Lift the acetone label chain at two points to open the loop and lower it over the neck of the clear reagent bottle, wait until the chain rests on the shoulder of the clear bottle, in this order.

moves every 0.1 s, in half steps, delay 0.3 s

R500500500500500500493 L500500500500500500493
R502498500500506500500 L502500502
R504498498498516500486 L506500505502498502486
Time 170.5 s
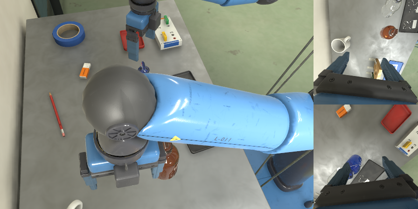C555 R489643401496600499543502590094e569600414 L485617294493600504598506521094e563585304

R506498499498534502500 L511500511504496502500
R510496497496556502491 L517500516504496504493
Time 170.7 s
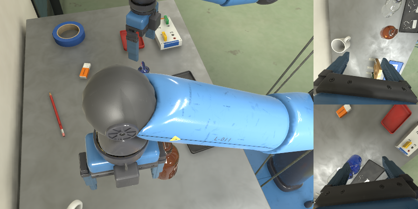C555 R489643401496600499544502590094e569600414 L485617294493600504598505521094e563585304

R517494496494574501500 L522502524505494507500
R519494496492586503494 L527506531509492509493
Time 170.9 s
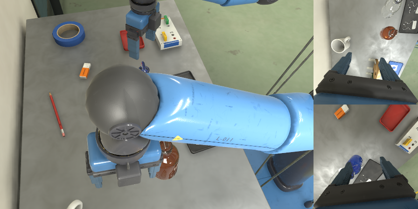C555 R489643401496600499551503586080e569600414 L485618295492600505597506522080e564585304

R523496494490592503500 L530508537511490509500
R527500493488594503493 L536512542513488509493
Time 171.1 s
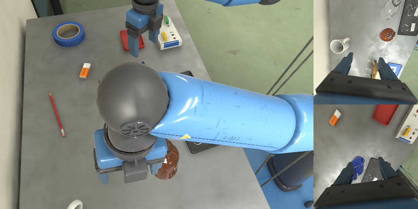C555 R490643400495600498571505571073e570601414 L487618297490599507597508524073e566587305

R529502491486594503500 L538514546513488511500
R529506491484594502493 L540516546515488512493
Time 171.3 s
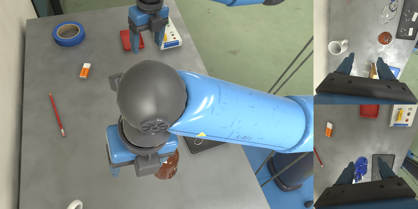C555 R493642400492600497590508543067e573601414 L490618301487599510596510528066e570590306

R527508491480594502500 L538520544515486512500
R525510492478594502493 L538522544515486512493
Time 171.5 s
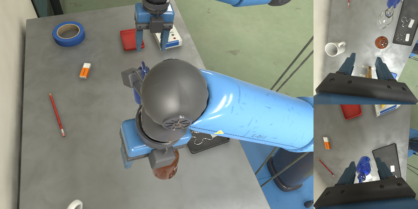C555 R496642399490599495599510507060e577602415 L494620306482597514594512533059e576593307

R525512492476592502500 L538522544515488510500
R525514492474592501493 L536524544517488510493
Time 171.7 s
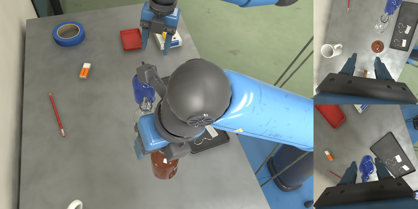C555 R499643398487599493595511471053e582603416 L499622311477596518591515538052e583597309

R523516492472592501500 L536526542517488510500
R521516490468592499493 L536528542517488510493
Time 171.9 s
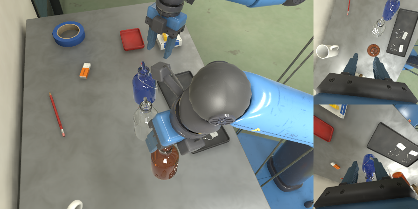C555 R501644397483598490579507439046e587603417 L503624316472593522588516544045e591599310

R521516490464590498500 L534530542517488510500
R521518492460588498493 L534532540517490510493
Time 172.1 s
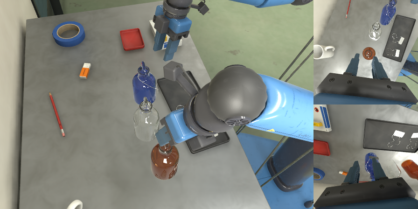C555 R504646396478597486553500415039e593603418 L507627321467591527586517549038e599601311

R521518492456588498500 L534532538517490510500
R519518492454586495493 L532534537517488510493
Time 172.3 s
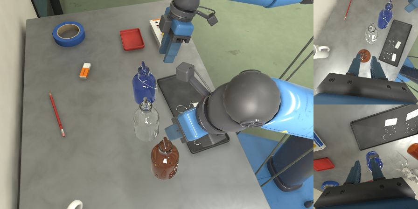C555 R506648395473595483520488403032e599603419 L511630325462587531582517554031e607603312

R517518492450584495500 L530536537517490508500
R517520492446582493493 L531538535519490508494
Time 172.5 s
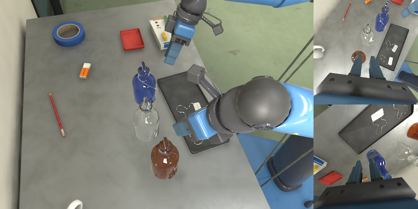C555 R509650394467592478487472405025e605602420 L514634330458584534580516558024e615603313

R517520492445578490500 L529540533519490508500
R517518494441576490500 L529544533519490508500
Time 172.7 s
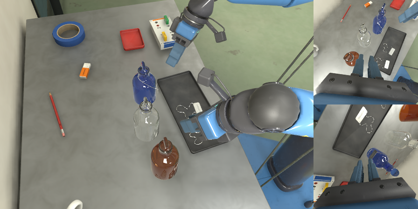C555 R511652393461588473457457421018e611601421 L518638334453580538576515563017e622603313

R517518494437576488500 L525542531519490508500
R515518491435572483500 L523542526517492508500
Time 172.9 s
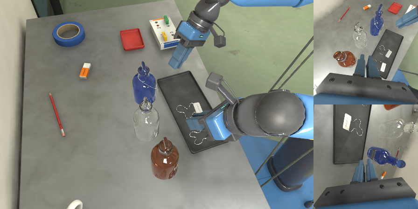C555 R513654393455584469435445448011e617600421 L521642338450576542573512567011e629603313

R513516493434568481500 L520540522515494508500
R511514495434564479500 L514536518516494506500
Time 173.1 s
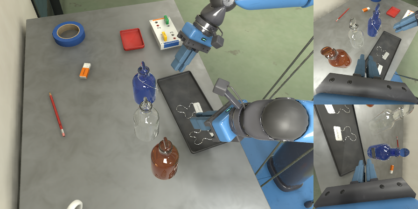C555 R514656392449578464422440483011e622598421 L524647342446571545570509570011e634602312

R509512495438558480500 L513534515514494503500
R509510495444550480500 L509528511510494503500
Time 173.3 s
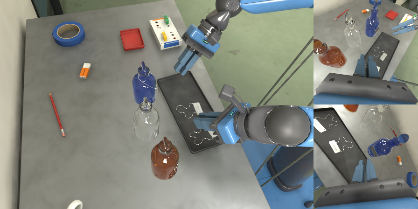C555 R516658391443572460418446519011e626597420 L526652344442567548568507573011e638601312

R506508497451540483500 L507522509508496503500
R504506498461530486500 L505518507508498503500
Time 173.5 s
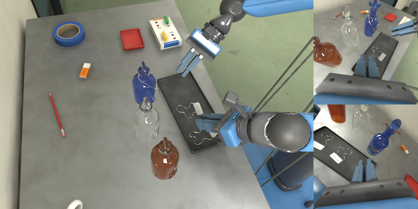C555 R517660391439566456423462551011e628596419 L528656346440563550566504575011e640600311

R504504498473520489500 L504514504
R502502498482512494500 L502508502502500502500
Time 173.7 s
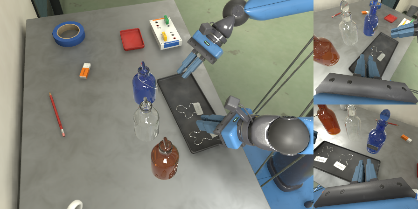C555 R518661390436562455432480570011e630595419 L529659347438560551565502576011e641600311

R502502500490506497500 L502504502502500500500
hold
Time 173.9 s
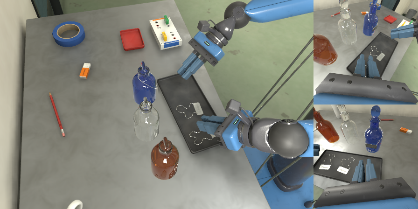C555 R518661390434559453439494579011e630595418 L529661348437558552564501577011e641600311

hold
R500500498
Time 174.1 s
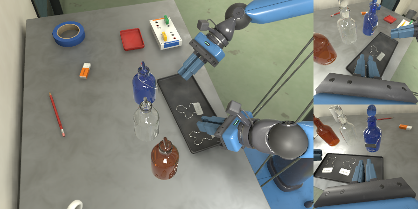C555 R519662390433557452442500581011e631595418 L530662348437558552564501577011e641600311

R499500492 L495500506502500502500
R498502484498498502500 L493504513
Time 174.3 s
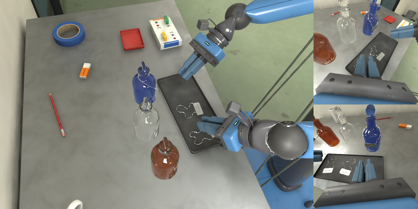C555 R519662390433557452442500581011e631595417 L530662348437558552564500577011e641600311

R497508472495496506500 L487508525502500504500
R496512461495494508500 L481510532505498507500
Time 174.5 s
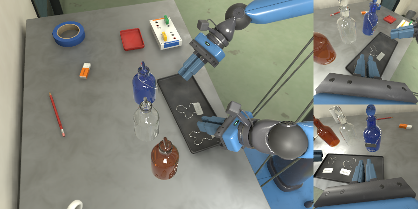C555 R519662389433557452442500581011e631595418 L529662349437557552564500577011e641600311

R494514455495492508500 L480516536505498507500
R494516455495492506500 L480518534505500507500
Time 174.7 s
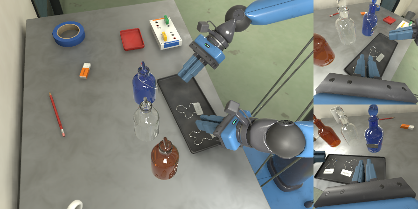C555 R518662387433556451441500581011e630595419 L528662351436556553564500577011e640600310

R494520461495494506500 L483520530505500507500
R493522465495494506500 L485522527505498507500
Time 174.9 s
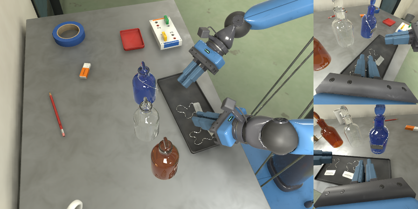C555 R518664382433553448439500579011e628596422 L526664354435553554563500577011e638601309

R495522473497494506500 L488522519504500504500
R494520481498496504500 L489520513502500502500
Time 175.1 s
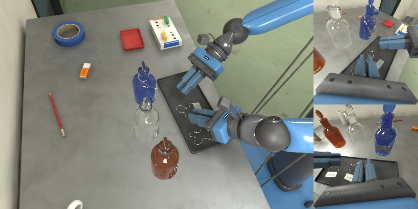C555 R517666378433551446437500578011e625597425 L524666358433550555563500577011e634602309

R495518487 L493518509
R497516492 L495514508
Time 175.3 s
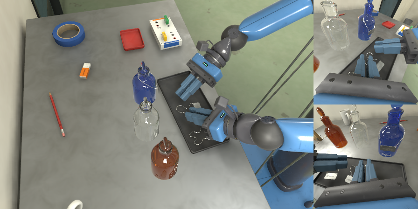C555 R517668374433548443435500576011e622598426 L522669361432548555563500578011e631602309

R498512496 L498512504
R500506498
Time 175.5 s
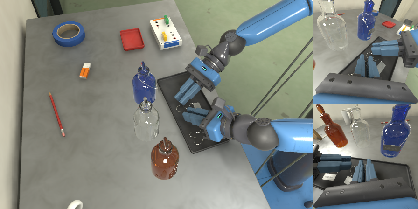C555 R516671372433547442435500576011e619599426 L521671362431547555563500578011e628603310

L500502500
R500500500
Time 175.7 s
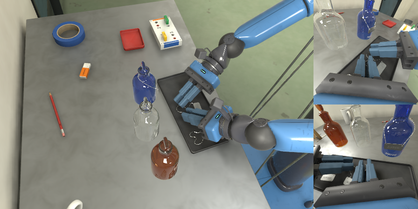C555 R516672372433547442434500576011e618599426 L521672363431547555563500578011e626603310

hold
hold
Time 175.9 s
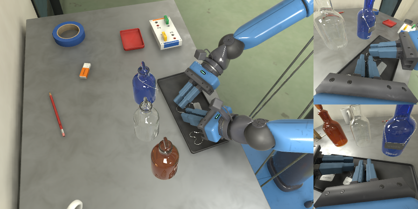C555 R516673371433547442434500576011e617599426 L521673363431547555563500578011e626603310

R500502500 L500504500
R500506500 L500506500
L500506500500500500500
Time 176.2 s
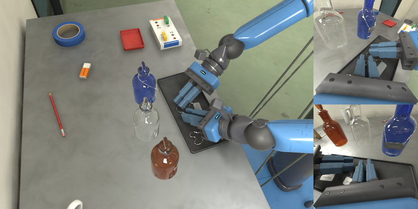C555 R516673371433547442434500576011e617599426 L521673363431547555563500578011e626603310

hold
hold
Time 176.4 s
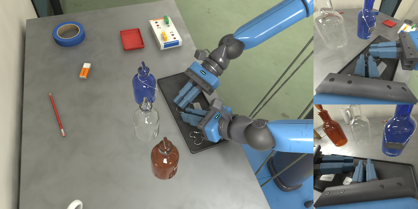C555 R516673371433547442435500576011e617599426 L520673363431547555563500578011e626603310

R500506500500500500497 L500506500500500498497
hold
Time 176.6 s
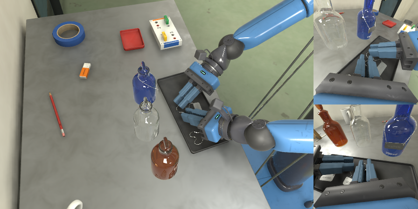C555 R516673371433547442434500576011e616599426 L520673363431546555563500578011e625603310

hold
hold
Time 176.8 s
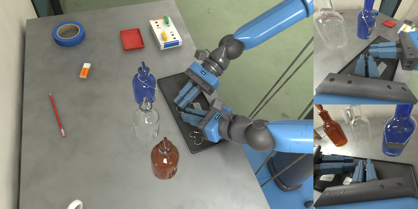C555 R516673371433546442434500576011e617599426 L520673363431546555563500578011e625603310

hold
R500506502502500498497 L502506498498500500497
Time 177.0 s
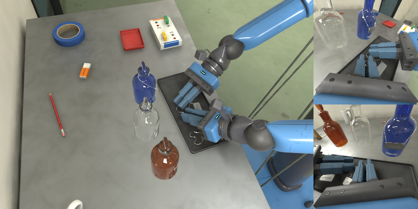C555 R515673371433546442435500576011e616599426 L520673363431546556563500578011e625603310

hold
hold
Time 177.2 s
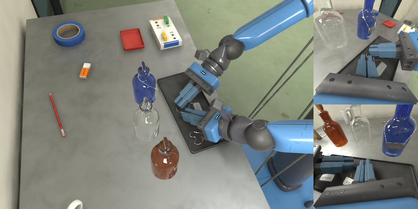C555 R515673371433546442435500576005e616600426 L520673363431546556563500578007e625603310

hold
hold
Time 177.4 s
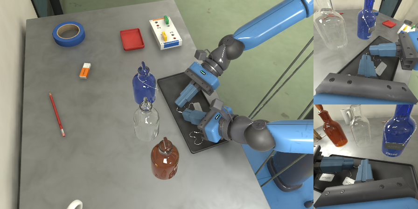C555 R515673371433546442434499576000e616600426 L521673363431546555563501578000e625603310

L500506500
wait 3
R502496500 L500498500
R502486500 L500488500
R500476500 L500474500
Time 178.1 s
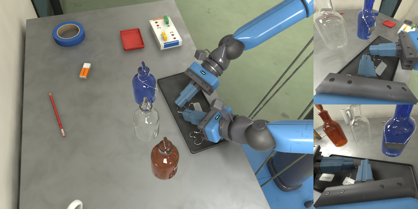C555 R515673371433546442434499576000e616600426 L520673363431546555563501578000e625603310

R500472500 L500470500
R500480500 L500480500
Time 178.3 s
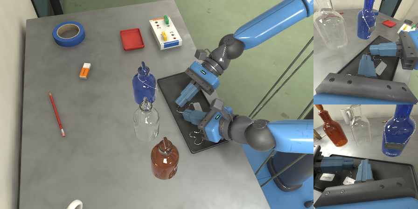C555 R516672371433547442435500576000e617599426 L521672363431547555563501578000e626603310

R500492500
hold
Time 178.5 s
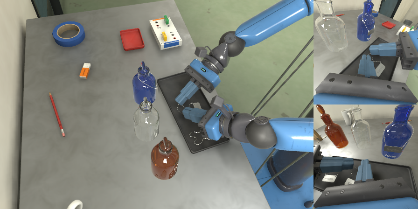C555 R515669371433547442434500576000e618599426 L520669363431547555563501578000e627603310

hold
L500500500
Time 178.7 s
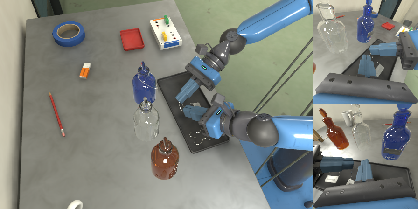C555 R516668371433547442435499576000e619599427 L521668363431547555563501578000e628603309

hold
hold
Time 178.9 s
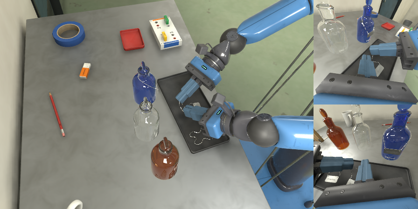C555 R516668371433547442435500576000e620598427 L521668363431547555563501578000e628603309

hold
L500500500
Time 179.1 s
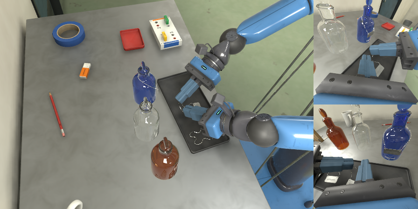C555 R515668371433547442435500576000e620598427 L520668363431547555563501578000e628603309

hold
hold
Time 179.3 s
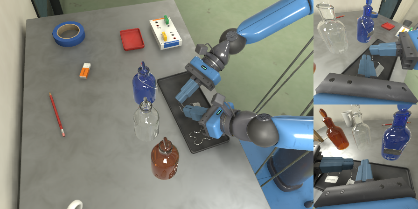C555 R515668371433547442435500576000e619599427 L521668363431547555563501578000e628602309

hold
hold
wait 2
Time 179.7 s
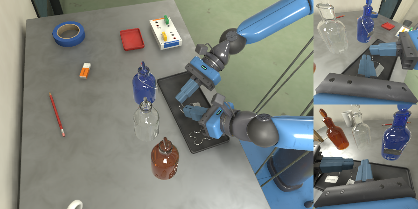C555 R515668371433547442435500576000e619599427 L521668363431547555563501578000e628602309

hold
R500492500500500498500 L500492500500502498500
R500480500502498496500 L498480500498504496500
R502462498504498496500 L496466496496508496500
R502446496505498494500 L497450494495510493500
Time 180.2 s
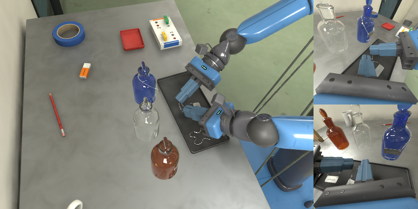C555 R515667371433547442434500576000e620598427 L521667363431547555563500578000e628602309

R499434490507498491500 L493438487493512491500
R496426483507498491500 L488434481491514491500
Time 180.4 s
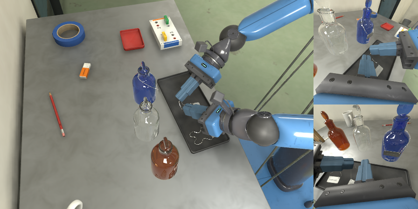C555 R515664371434549442434500575000e620598427 L520665363433549556565500576000e629602309

R492428477509498491500 L481434472491514491500
R489432471509498489500 L477438466491514491500
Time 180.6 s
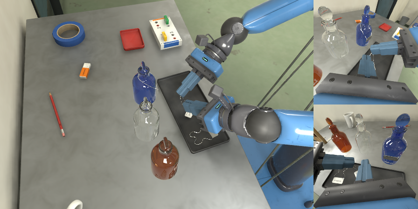C555 R516658371436552443433500574000e623597428 L520658362437552558568500574000e630602310

R482434462509500489500 L472442461491514491500
R478440458509500491500 L468446459491514493500
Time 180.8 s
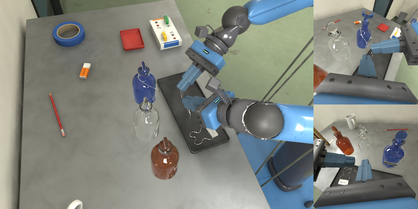C555 R515649369439556444433500574000e623597430 L518651359442556559572500570000e630602310

R476452457507498491500 L464456460491514493500
R474464461507498491500 L463468464491512493500
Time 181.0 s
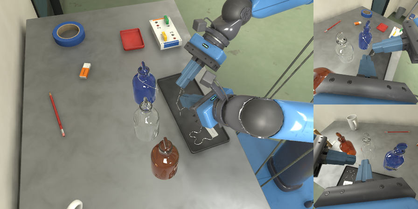C555 R514642365441560446432500573000e621597431 L516644355447560560575500566000e627603312

R473474469507498493500 L465480472491510493500
R474484479505498494500 L466488482492508495500
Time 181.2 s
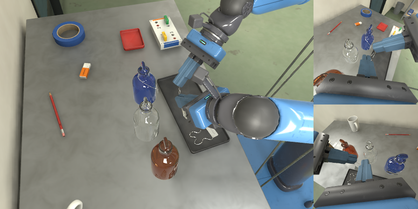C555 R511636360443564448432500573000e616599431 L512638350452563561578500562000e622603313

R481492490 L475492493496506498500
R488496497 L486498499
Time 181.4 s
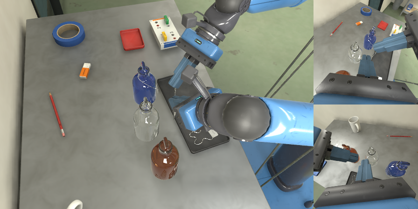C555 R508632356446567450432500573000e609601428 L508636346456567560581500559000e615603313

R496498500 L494498499498502500500
hold
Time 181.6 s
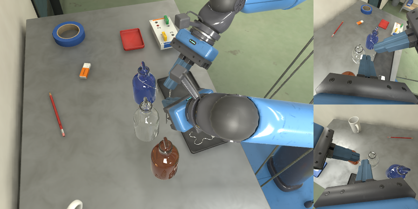C555 R505631354447569450431500573000e604602425 L504635345459569560583500556000e609603313

R500500500502500500500
hold
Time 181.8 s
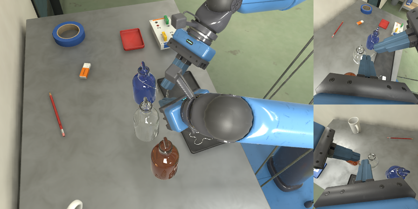C555 R504631354448569450431500573000e603602424 L503635345460569560583500555000e607603312

hold
hold
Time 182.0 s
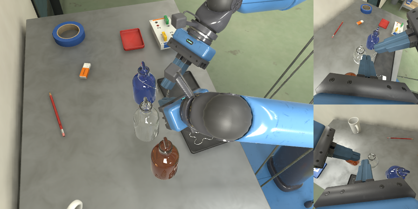C555 R504630354447569450431500573000e603602424 L503634345460570560584500555000e606602312

hold
hold
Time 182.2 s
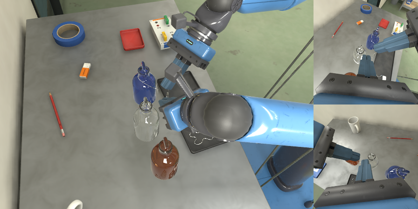C555 R504631354447569451431499573000e602602424 L503634345460570560584500555000e606603312

hold
hold
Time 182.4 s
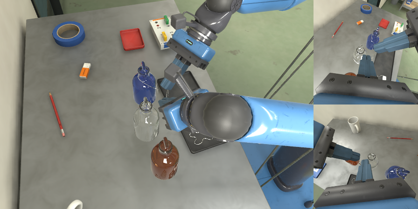C555 R504631354448569451431499573000e602602424 L503634345460570560584500555000e606603312

hold
hold
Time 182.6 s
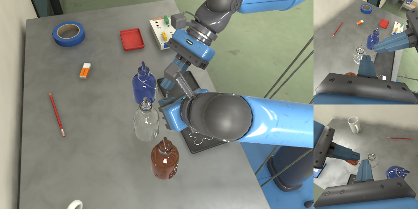C555 R504631354447569451431499573000e602602424 L503634345460570560584500555000e606603312

hold
hold
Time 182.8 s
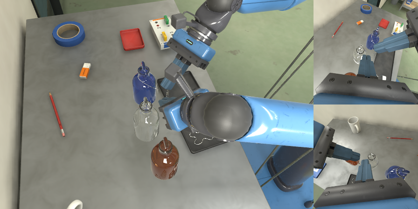C555 R504631354447569451431499573000e602602424 L503634345460570560583500555000e606603312

hold
hold
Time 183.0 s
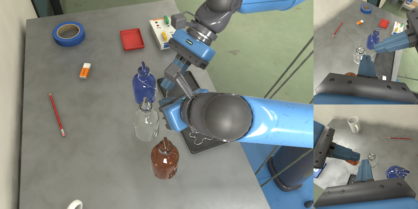C555 R504631354447569451431499573000e602602424 L503634345460570560583500555000e606603312

hold
L500500500
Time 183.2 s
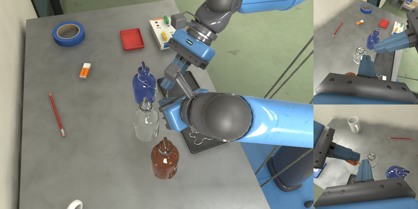C555 R504631354447569451431499573000e602602424 L503634345460570560583500555000e606603312

hold
hold
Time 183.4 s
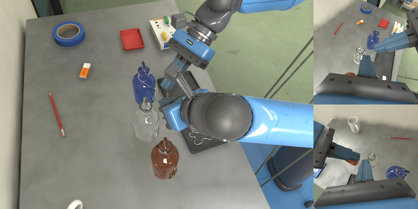C555 R504631354447569451431499573000e602602424 L503634345460570560583500555000e606603312

hold
hold
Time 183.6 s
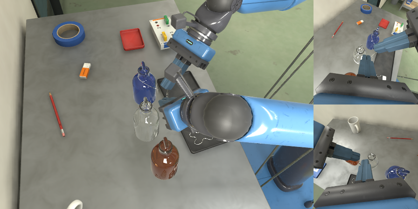C555 R504631354447569451431499573000e602602424 L503634345460570560583500555000e606603312

hold
hold
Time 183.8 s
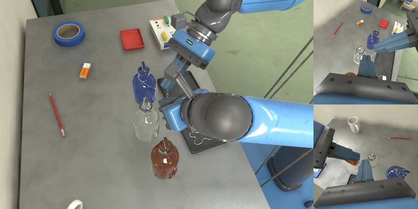C555 R504631354447569451431499573000e602602424 L503634345460570560583500555000e606603312

hold
hold
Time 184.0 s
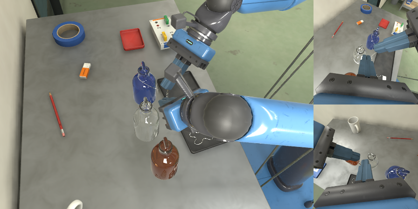C555 R504631354447569451431499573000e602602424 L503634345460570560583500555000e606603312

hold
hold
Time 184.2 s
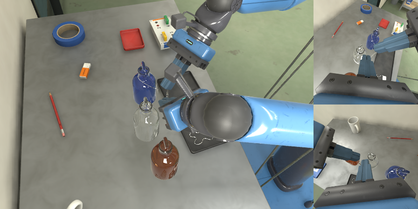C555 R504631354447569451431499573000e602602424 L503634345460570560583500555000e606603312

hold
hold
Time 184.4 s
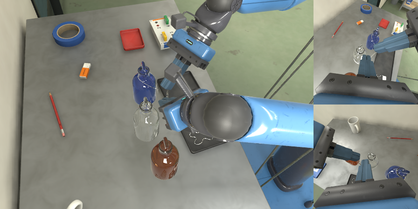C555 R504631354447569451431499573000e602602424 L503634345460570560583500555000e606603312

hold
hold
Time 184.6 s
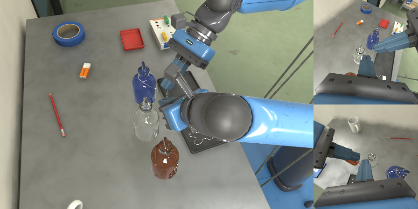C555 R504631354447569451431499573000e602602424 L503634345460570560583500555000e606603312

hold
hold
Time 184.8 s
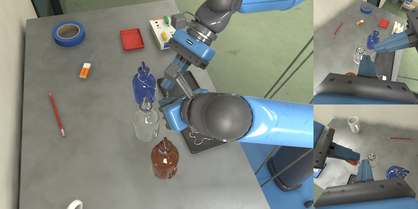C555 R504631354447569451431499573000e602602424 L503634345460570560583500555000e606603312

hold
hold
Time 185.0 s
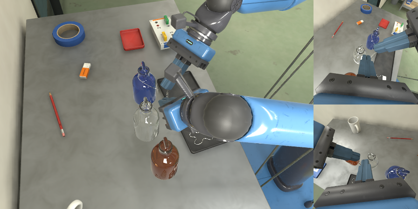C555 R504631354447569451431499573000e602602424 L503634345460570560583500555000e606603312

hold
hold
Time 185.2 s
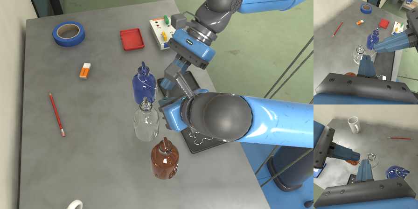C555 R504631354447569451431499573000e602602424 L503634345460570560583500555000e606603312

hold
hold
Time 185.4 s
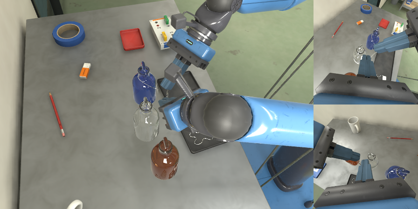C555 R504631354447569451431499573000e602602424 L503634345460570560583500555000e606603312

hold
hold
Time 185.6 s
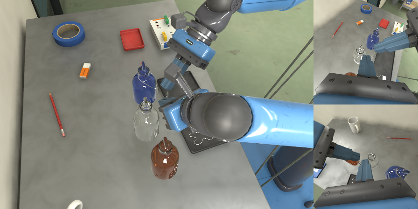C555 R504631354447569451431499573000e602602424 L503634345460570560583500555000e606603312

hold
hold
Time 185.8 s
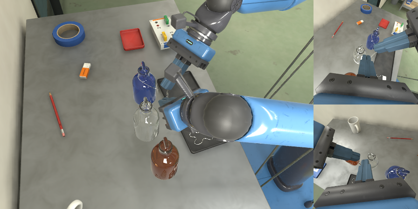C555 R504631354447569451431499573000e602602424 L503634345460570560583500555000e606603312

hold
hold
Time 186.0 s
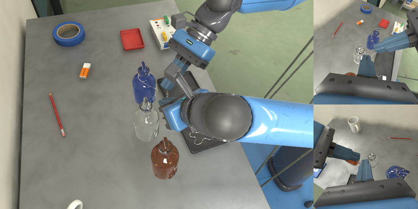C555 R504631354447569451431499573000e602602424 L503634345460570560583500555000e606603312

hold
hold
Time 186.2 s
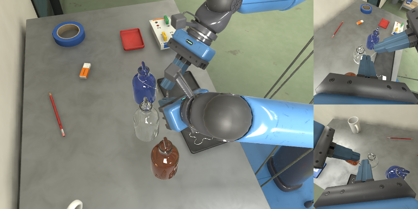C555 R504631354447569451431499573000e602602424 L503634345460570560583500555000e606603312

hold
hold
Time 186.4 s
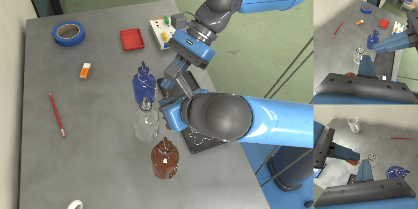C555 R504631354447569451431499573000e602602424 L503634345460570560583500555000e606603312

hold
hold
hold
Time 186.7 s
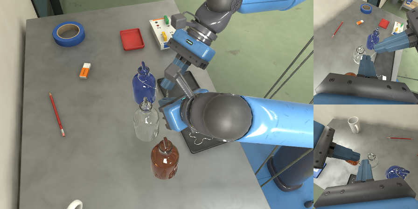C555 R504631354447569451431499573000e602602424 L503634345460570560583500555000e606603312

hold
hold
hold
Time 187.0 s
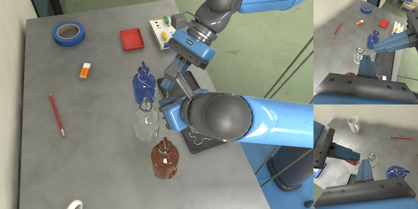C555 R504631354447569451431499573000e602602424 L503634345460570560583500555000e606603312

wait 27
R499498506500498498500 L500500504500494500500
R497498510500496498500 L501500510500486500500
R494500518500492498500 L500500518498478498500
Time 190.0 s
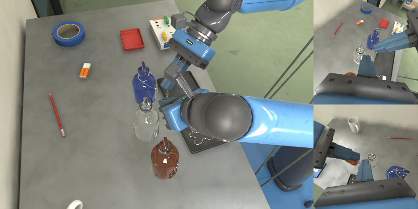C555 R504631354447569451431499573000e602602424 L503634345460570560583500555000e606603312

R490500523502490498500 L496500522498470498500
R473500513502488498500 L481498512498466498500
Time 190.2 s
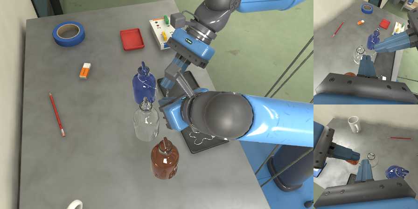C555 R504630355449570450430500572000e602602424 L503634345458570558582500558000e606603313

R458500500502488498500 L466498499498466498500
R448500493504490498500 L457500492498466498500
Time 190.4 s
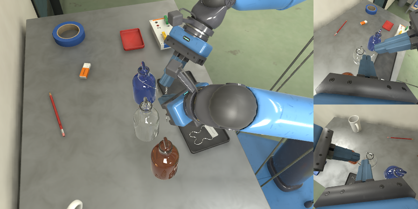C555 R503631357451570449428500569000e602602423 L503635347454571554576500565000e609603313

R447500489504490498500 L455500487498468498500
R449500487502490498500 L455500487498472498500
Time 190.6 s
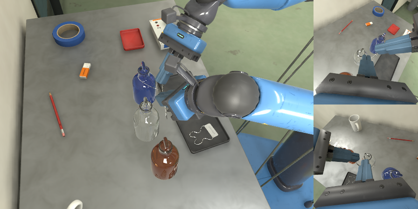C555 R500630358454571447425500566000e600603421 L500634348448571547566500575000e610603313

R455504489502494498500 L459504490498480500500
R467518493 L469518491498488500500
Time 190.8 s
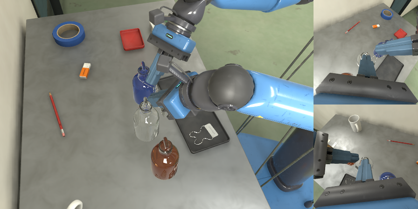C555 R494631357456572446422500563000e594603419 L495634347443572539556500583000e608603314

R480534494500498500500 L480532494
R490542497 L492534495
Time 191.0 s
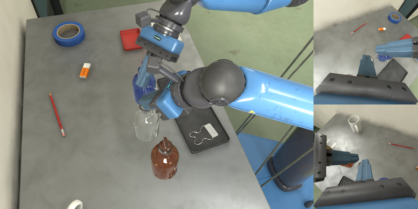C555 R488631355459573445420500560000e587603416 L490635346440573533548500588000e605602315

R496540500 L498530498
R500536500 L500524500
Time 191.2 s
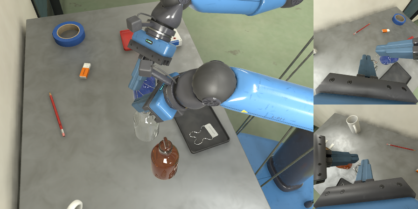C555 R485634354459573445420500560000e583603414 L487637345439573530545500589000e602602315

R502532500 L500522500
R502526500 L502518500
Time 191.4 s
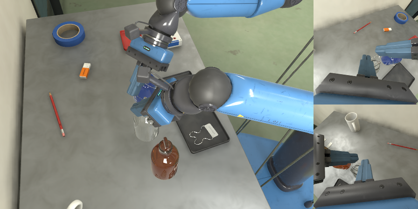C555 R484639354460573445419500559000e582603414 L486641344439573530545500589000e601602315

R502520500 L502512500
R502512500 L500508500
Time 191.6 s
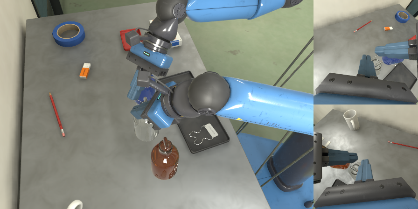C555 R484643354460573445419500559000e582603414 L486644344439573530545500589000e601602315

R500508500 L500506500
hold
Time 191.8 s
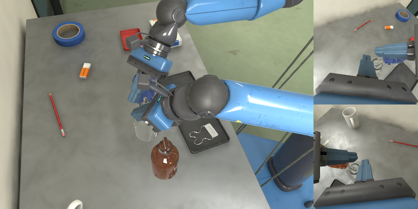C555 R484645354460573445419500559000e583603414 L486646344439573530545500589000e601602315

hold
hold
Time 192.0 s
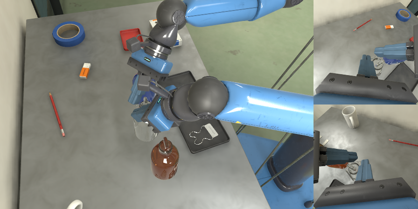C555 R484647354459573445419500559000e583603414 L486647345439573530545500589000e601602315

hold
hold
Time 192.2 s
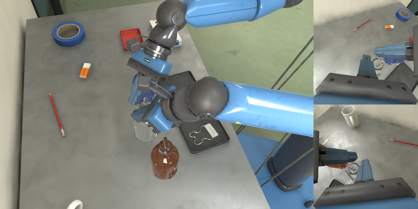C555 R484647354459573445419500559000e583603414 L486647344439573530545500589000e601602315

hold
hold
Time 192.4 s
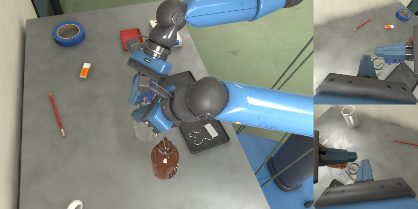C555 R484647354459573445419500559000e583603414 L486647344439573530545500589000e601602315

hold
hold
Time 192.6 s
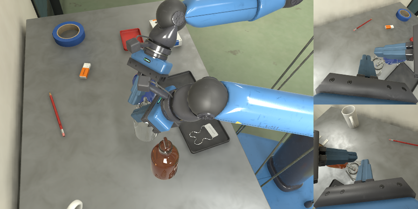C555 R484647354459573445419500559000e583603414 L486647345439573530545500589000e601602315

hold
hold
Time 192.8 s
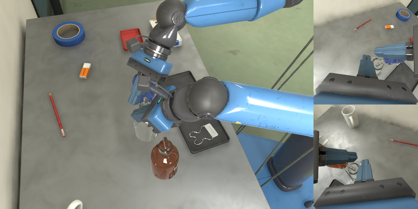C555 R484647354459573445419500559000e583603414 L486647344439573530545500589000e601602315

hold
hold
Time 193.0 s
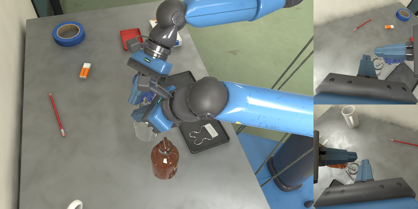C555 R484647354459573445419500559000e583603414 L486647344439573530545500589000e601602315

hold
hold
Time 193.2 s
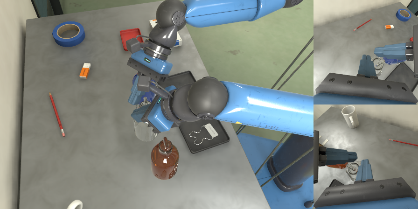C555 R484647354459573445419500559000e583603414 L486647344439573530545500589000e601602315

hold
hold
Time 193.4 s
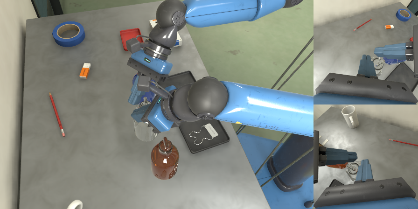C555 R484647354459573445419500559000e583603414 L486647344439573530545500589000e601602315

hold
hold
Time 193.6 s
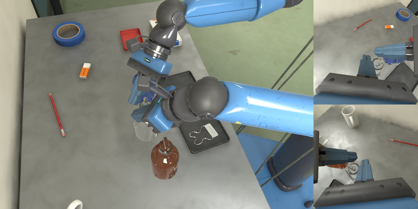C555 R484647354459573445419500559000e583603414 L486647344439573530545500589000e601602315

hold
hold
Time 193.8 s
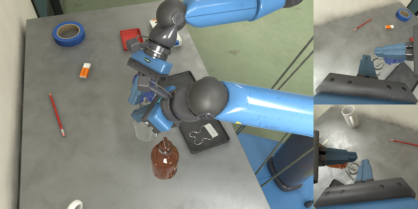C555 R484647354459573445419500559000e583603414 L486647344439573530545500589000e601602315

hold
hold
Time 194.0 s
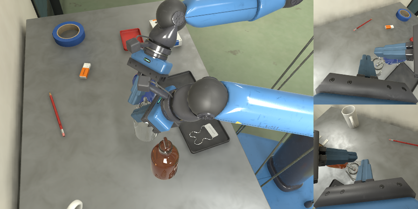C555 R484647354459573445419500559000e583603414 L486647344439573530545500589000e601602315

hold
hold
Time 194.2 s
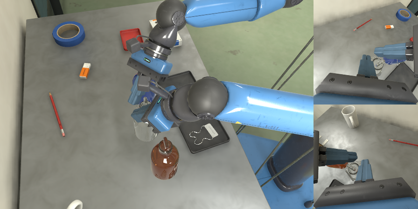C555 R484647354459573445419500559000e583603414 L486647344439573530545500589000e601602315

hold
hold
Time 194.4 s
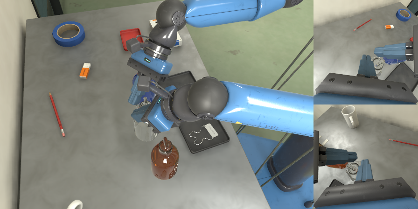C555 R484647354459573445419500559000e583603414 L486647344439573530545500589000e601602315

hold
hold
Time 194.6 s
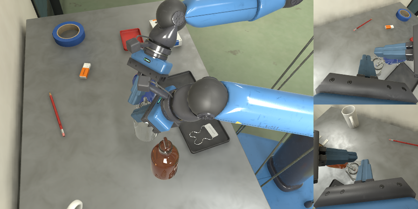C555 R484647354459573445419500559000e583603414 L486647344439573530545500589000e601602315

hold
hold
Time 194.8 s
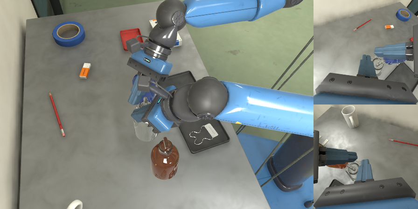C555 R484647354459573445419500559000e583603414 L486647344439573530545500589000e601602315

R502500500500500500509 L500500500500500500509
hold
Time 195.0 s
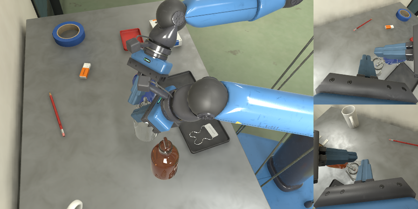C555 R484647354459573445419500559000e583603414 L486647344439573530545500589000e601602315

hold
R500498500
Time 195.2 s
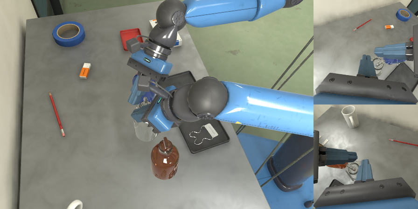C555 R484647354459573445419500559000e583603414 L486647344439573530545500589000e601602315

hold
hold
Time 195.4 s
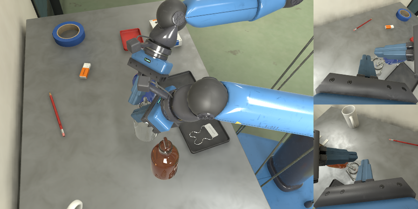C555 R484647354459573445419500559000e583603414 L486647344439573530545500589003e601602315

L502498500
R500496500 L502494500
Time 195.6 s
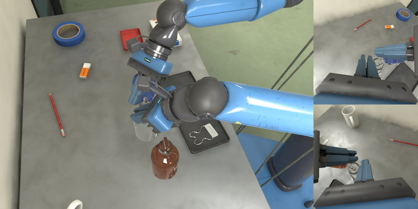C555 R484647354459573445419500559001e583603414 L486647344439573530545500589008e601602315

R500490502 L502490498
R500478504 L502480496
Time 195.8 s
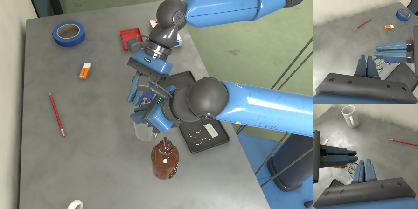C555 R484647354459573445419500559008e583603414 L486647344439573530545500589008e601602315

R501466506 L505466494
R505450513 L509450489
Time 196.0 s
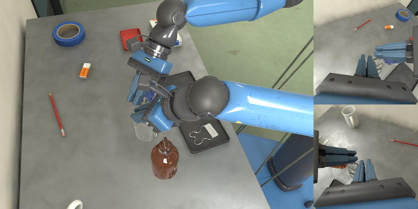C555 R484646354460573445419500559008e583603414 L487646344439573530545500589008e602602315

R510440521498500502525 L518438486502500502525
R521436530493500505500 L532436483505500509500
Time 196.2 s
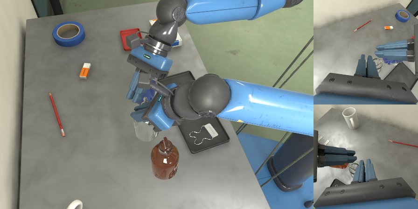C555 R484643355459573445419500559008e583603414 L487643344439573530545500589008e602602315

R532438537489500509540 L544438480507500513540
R540444542487500511540 L554444479507500515540
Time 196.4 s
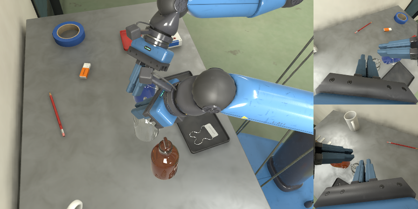C555 R485637356459573445419500559008e583603415 L488637342439573530545500589008e603602315

R548454545485500511540 L562454480507500515540
R546466541487500509540 L560468484507500515540
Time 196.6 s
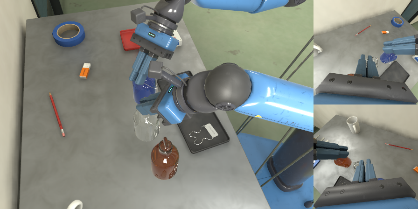C555 R487630360457570443420500559009e586603416 L492630340436570532545500589008e607603314

R539476534489500507540 L552478487507500513540
R528486525491500505540 L537486490505500509540
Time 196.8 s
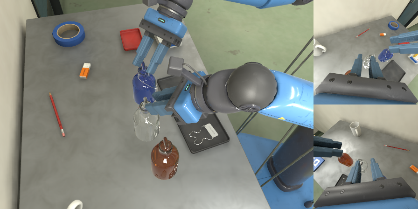C555 R492624365455565439420500559038e593603418 L499624338432565534545500589031e614603313

R517494516496500504535 L523492494504500504536
R507498509498500502500 L510496497502500502500
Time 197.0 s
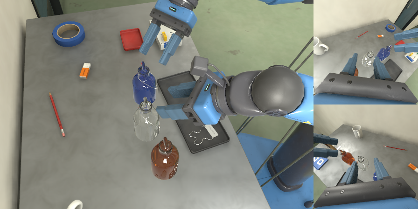C555 R497621370453561436420500559052e600603419 L505621337429561535545500590050e623603313

hold
hold
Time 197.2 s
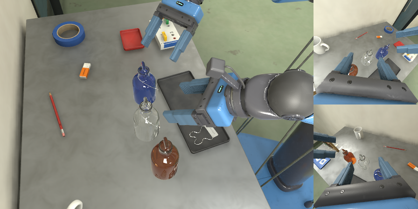C555 R500619372451558434420500559081e605602419 L509620336427558536545500590079e629602313

hold
hold
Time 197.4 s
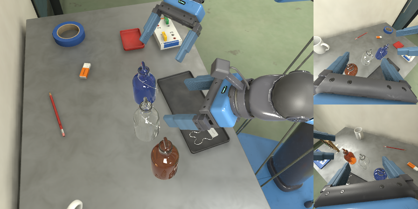C555 R501619373451557434420500559094e607602419 L510619335427557537545500590094e631602313

hold
hold
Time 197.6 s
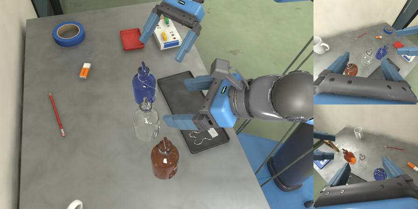C555 R501619373451557434420500559094e607602419 L510619335427557536545500590094e631602313

hold
hold
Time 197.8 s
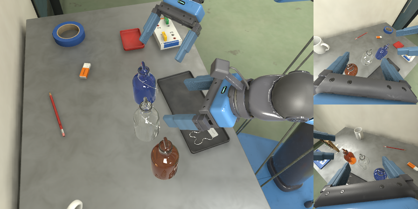C555 R501619373451557434420500559094e607602419 L510619335427557536545500590094e631602313

hold
hold
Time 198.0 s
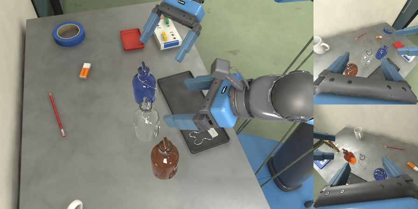C555 R501619373451557434420500559094e607602419 L510619335427557536545500590094e631602313

hold
hold
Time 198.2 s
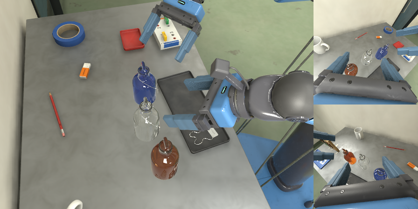C555 R501619373451557434420500559094e607602419 L510619335427557536545500590094e631602313

hold
hold
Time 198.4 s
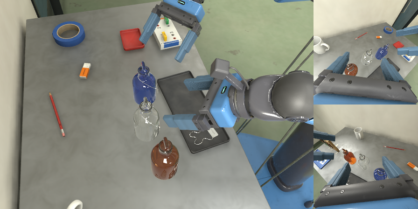C555 R501619373451557434420500559094e607602419 L510619335427557536545500590094e631602313

hold
hold
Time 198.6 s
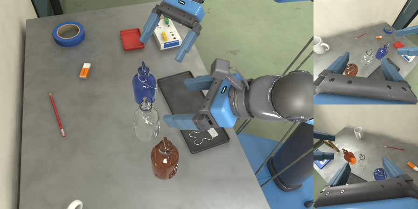C555 R501619373451557434420500559094e607602419 L510619335427557536545500590094e631602313

hold
hold
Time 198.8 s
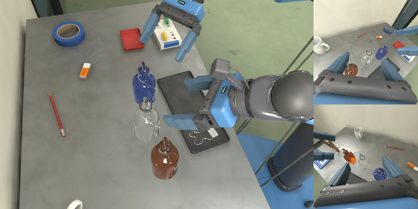C555 R501619373451557434420500559094e607602419 L510619335427557536545500590094e631602313

hold
hold
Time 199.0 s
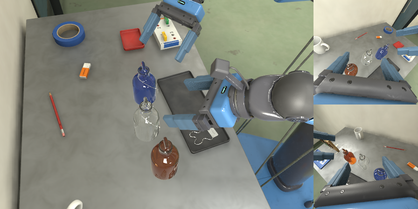C555 R501619373451557434420500559094e607602419 L510619335427557536545500590094e631602313

hold
hold
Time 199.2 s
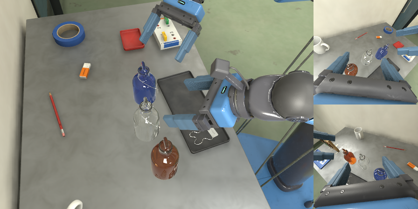C555 R501619373451557434420500559094e607602419 L510619335427557536545500590094e631602313

hold
hold
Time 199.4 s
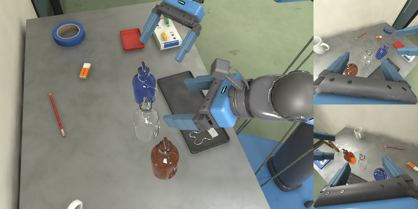C555 R501619373451557434420500559094e607602419 L510619335427557536545500590094e631602313

hold
hold
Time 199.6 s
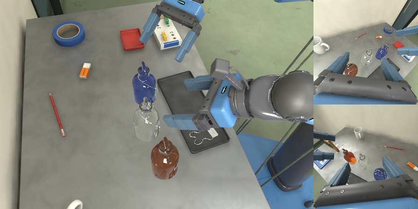C555 R501619373451557434420500559094e607602419 L510619335427557536545500590094e631602313

hold
hold
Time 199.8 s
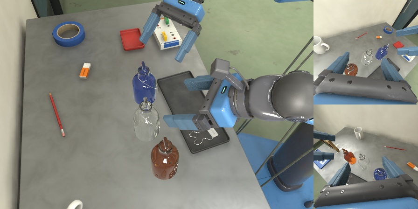C555 R501619373451557434420500559094e607602419 L510619335427557536545500590094e631602313

done
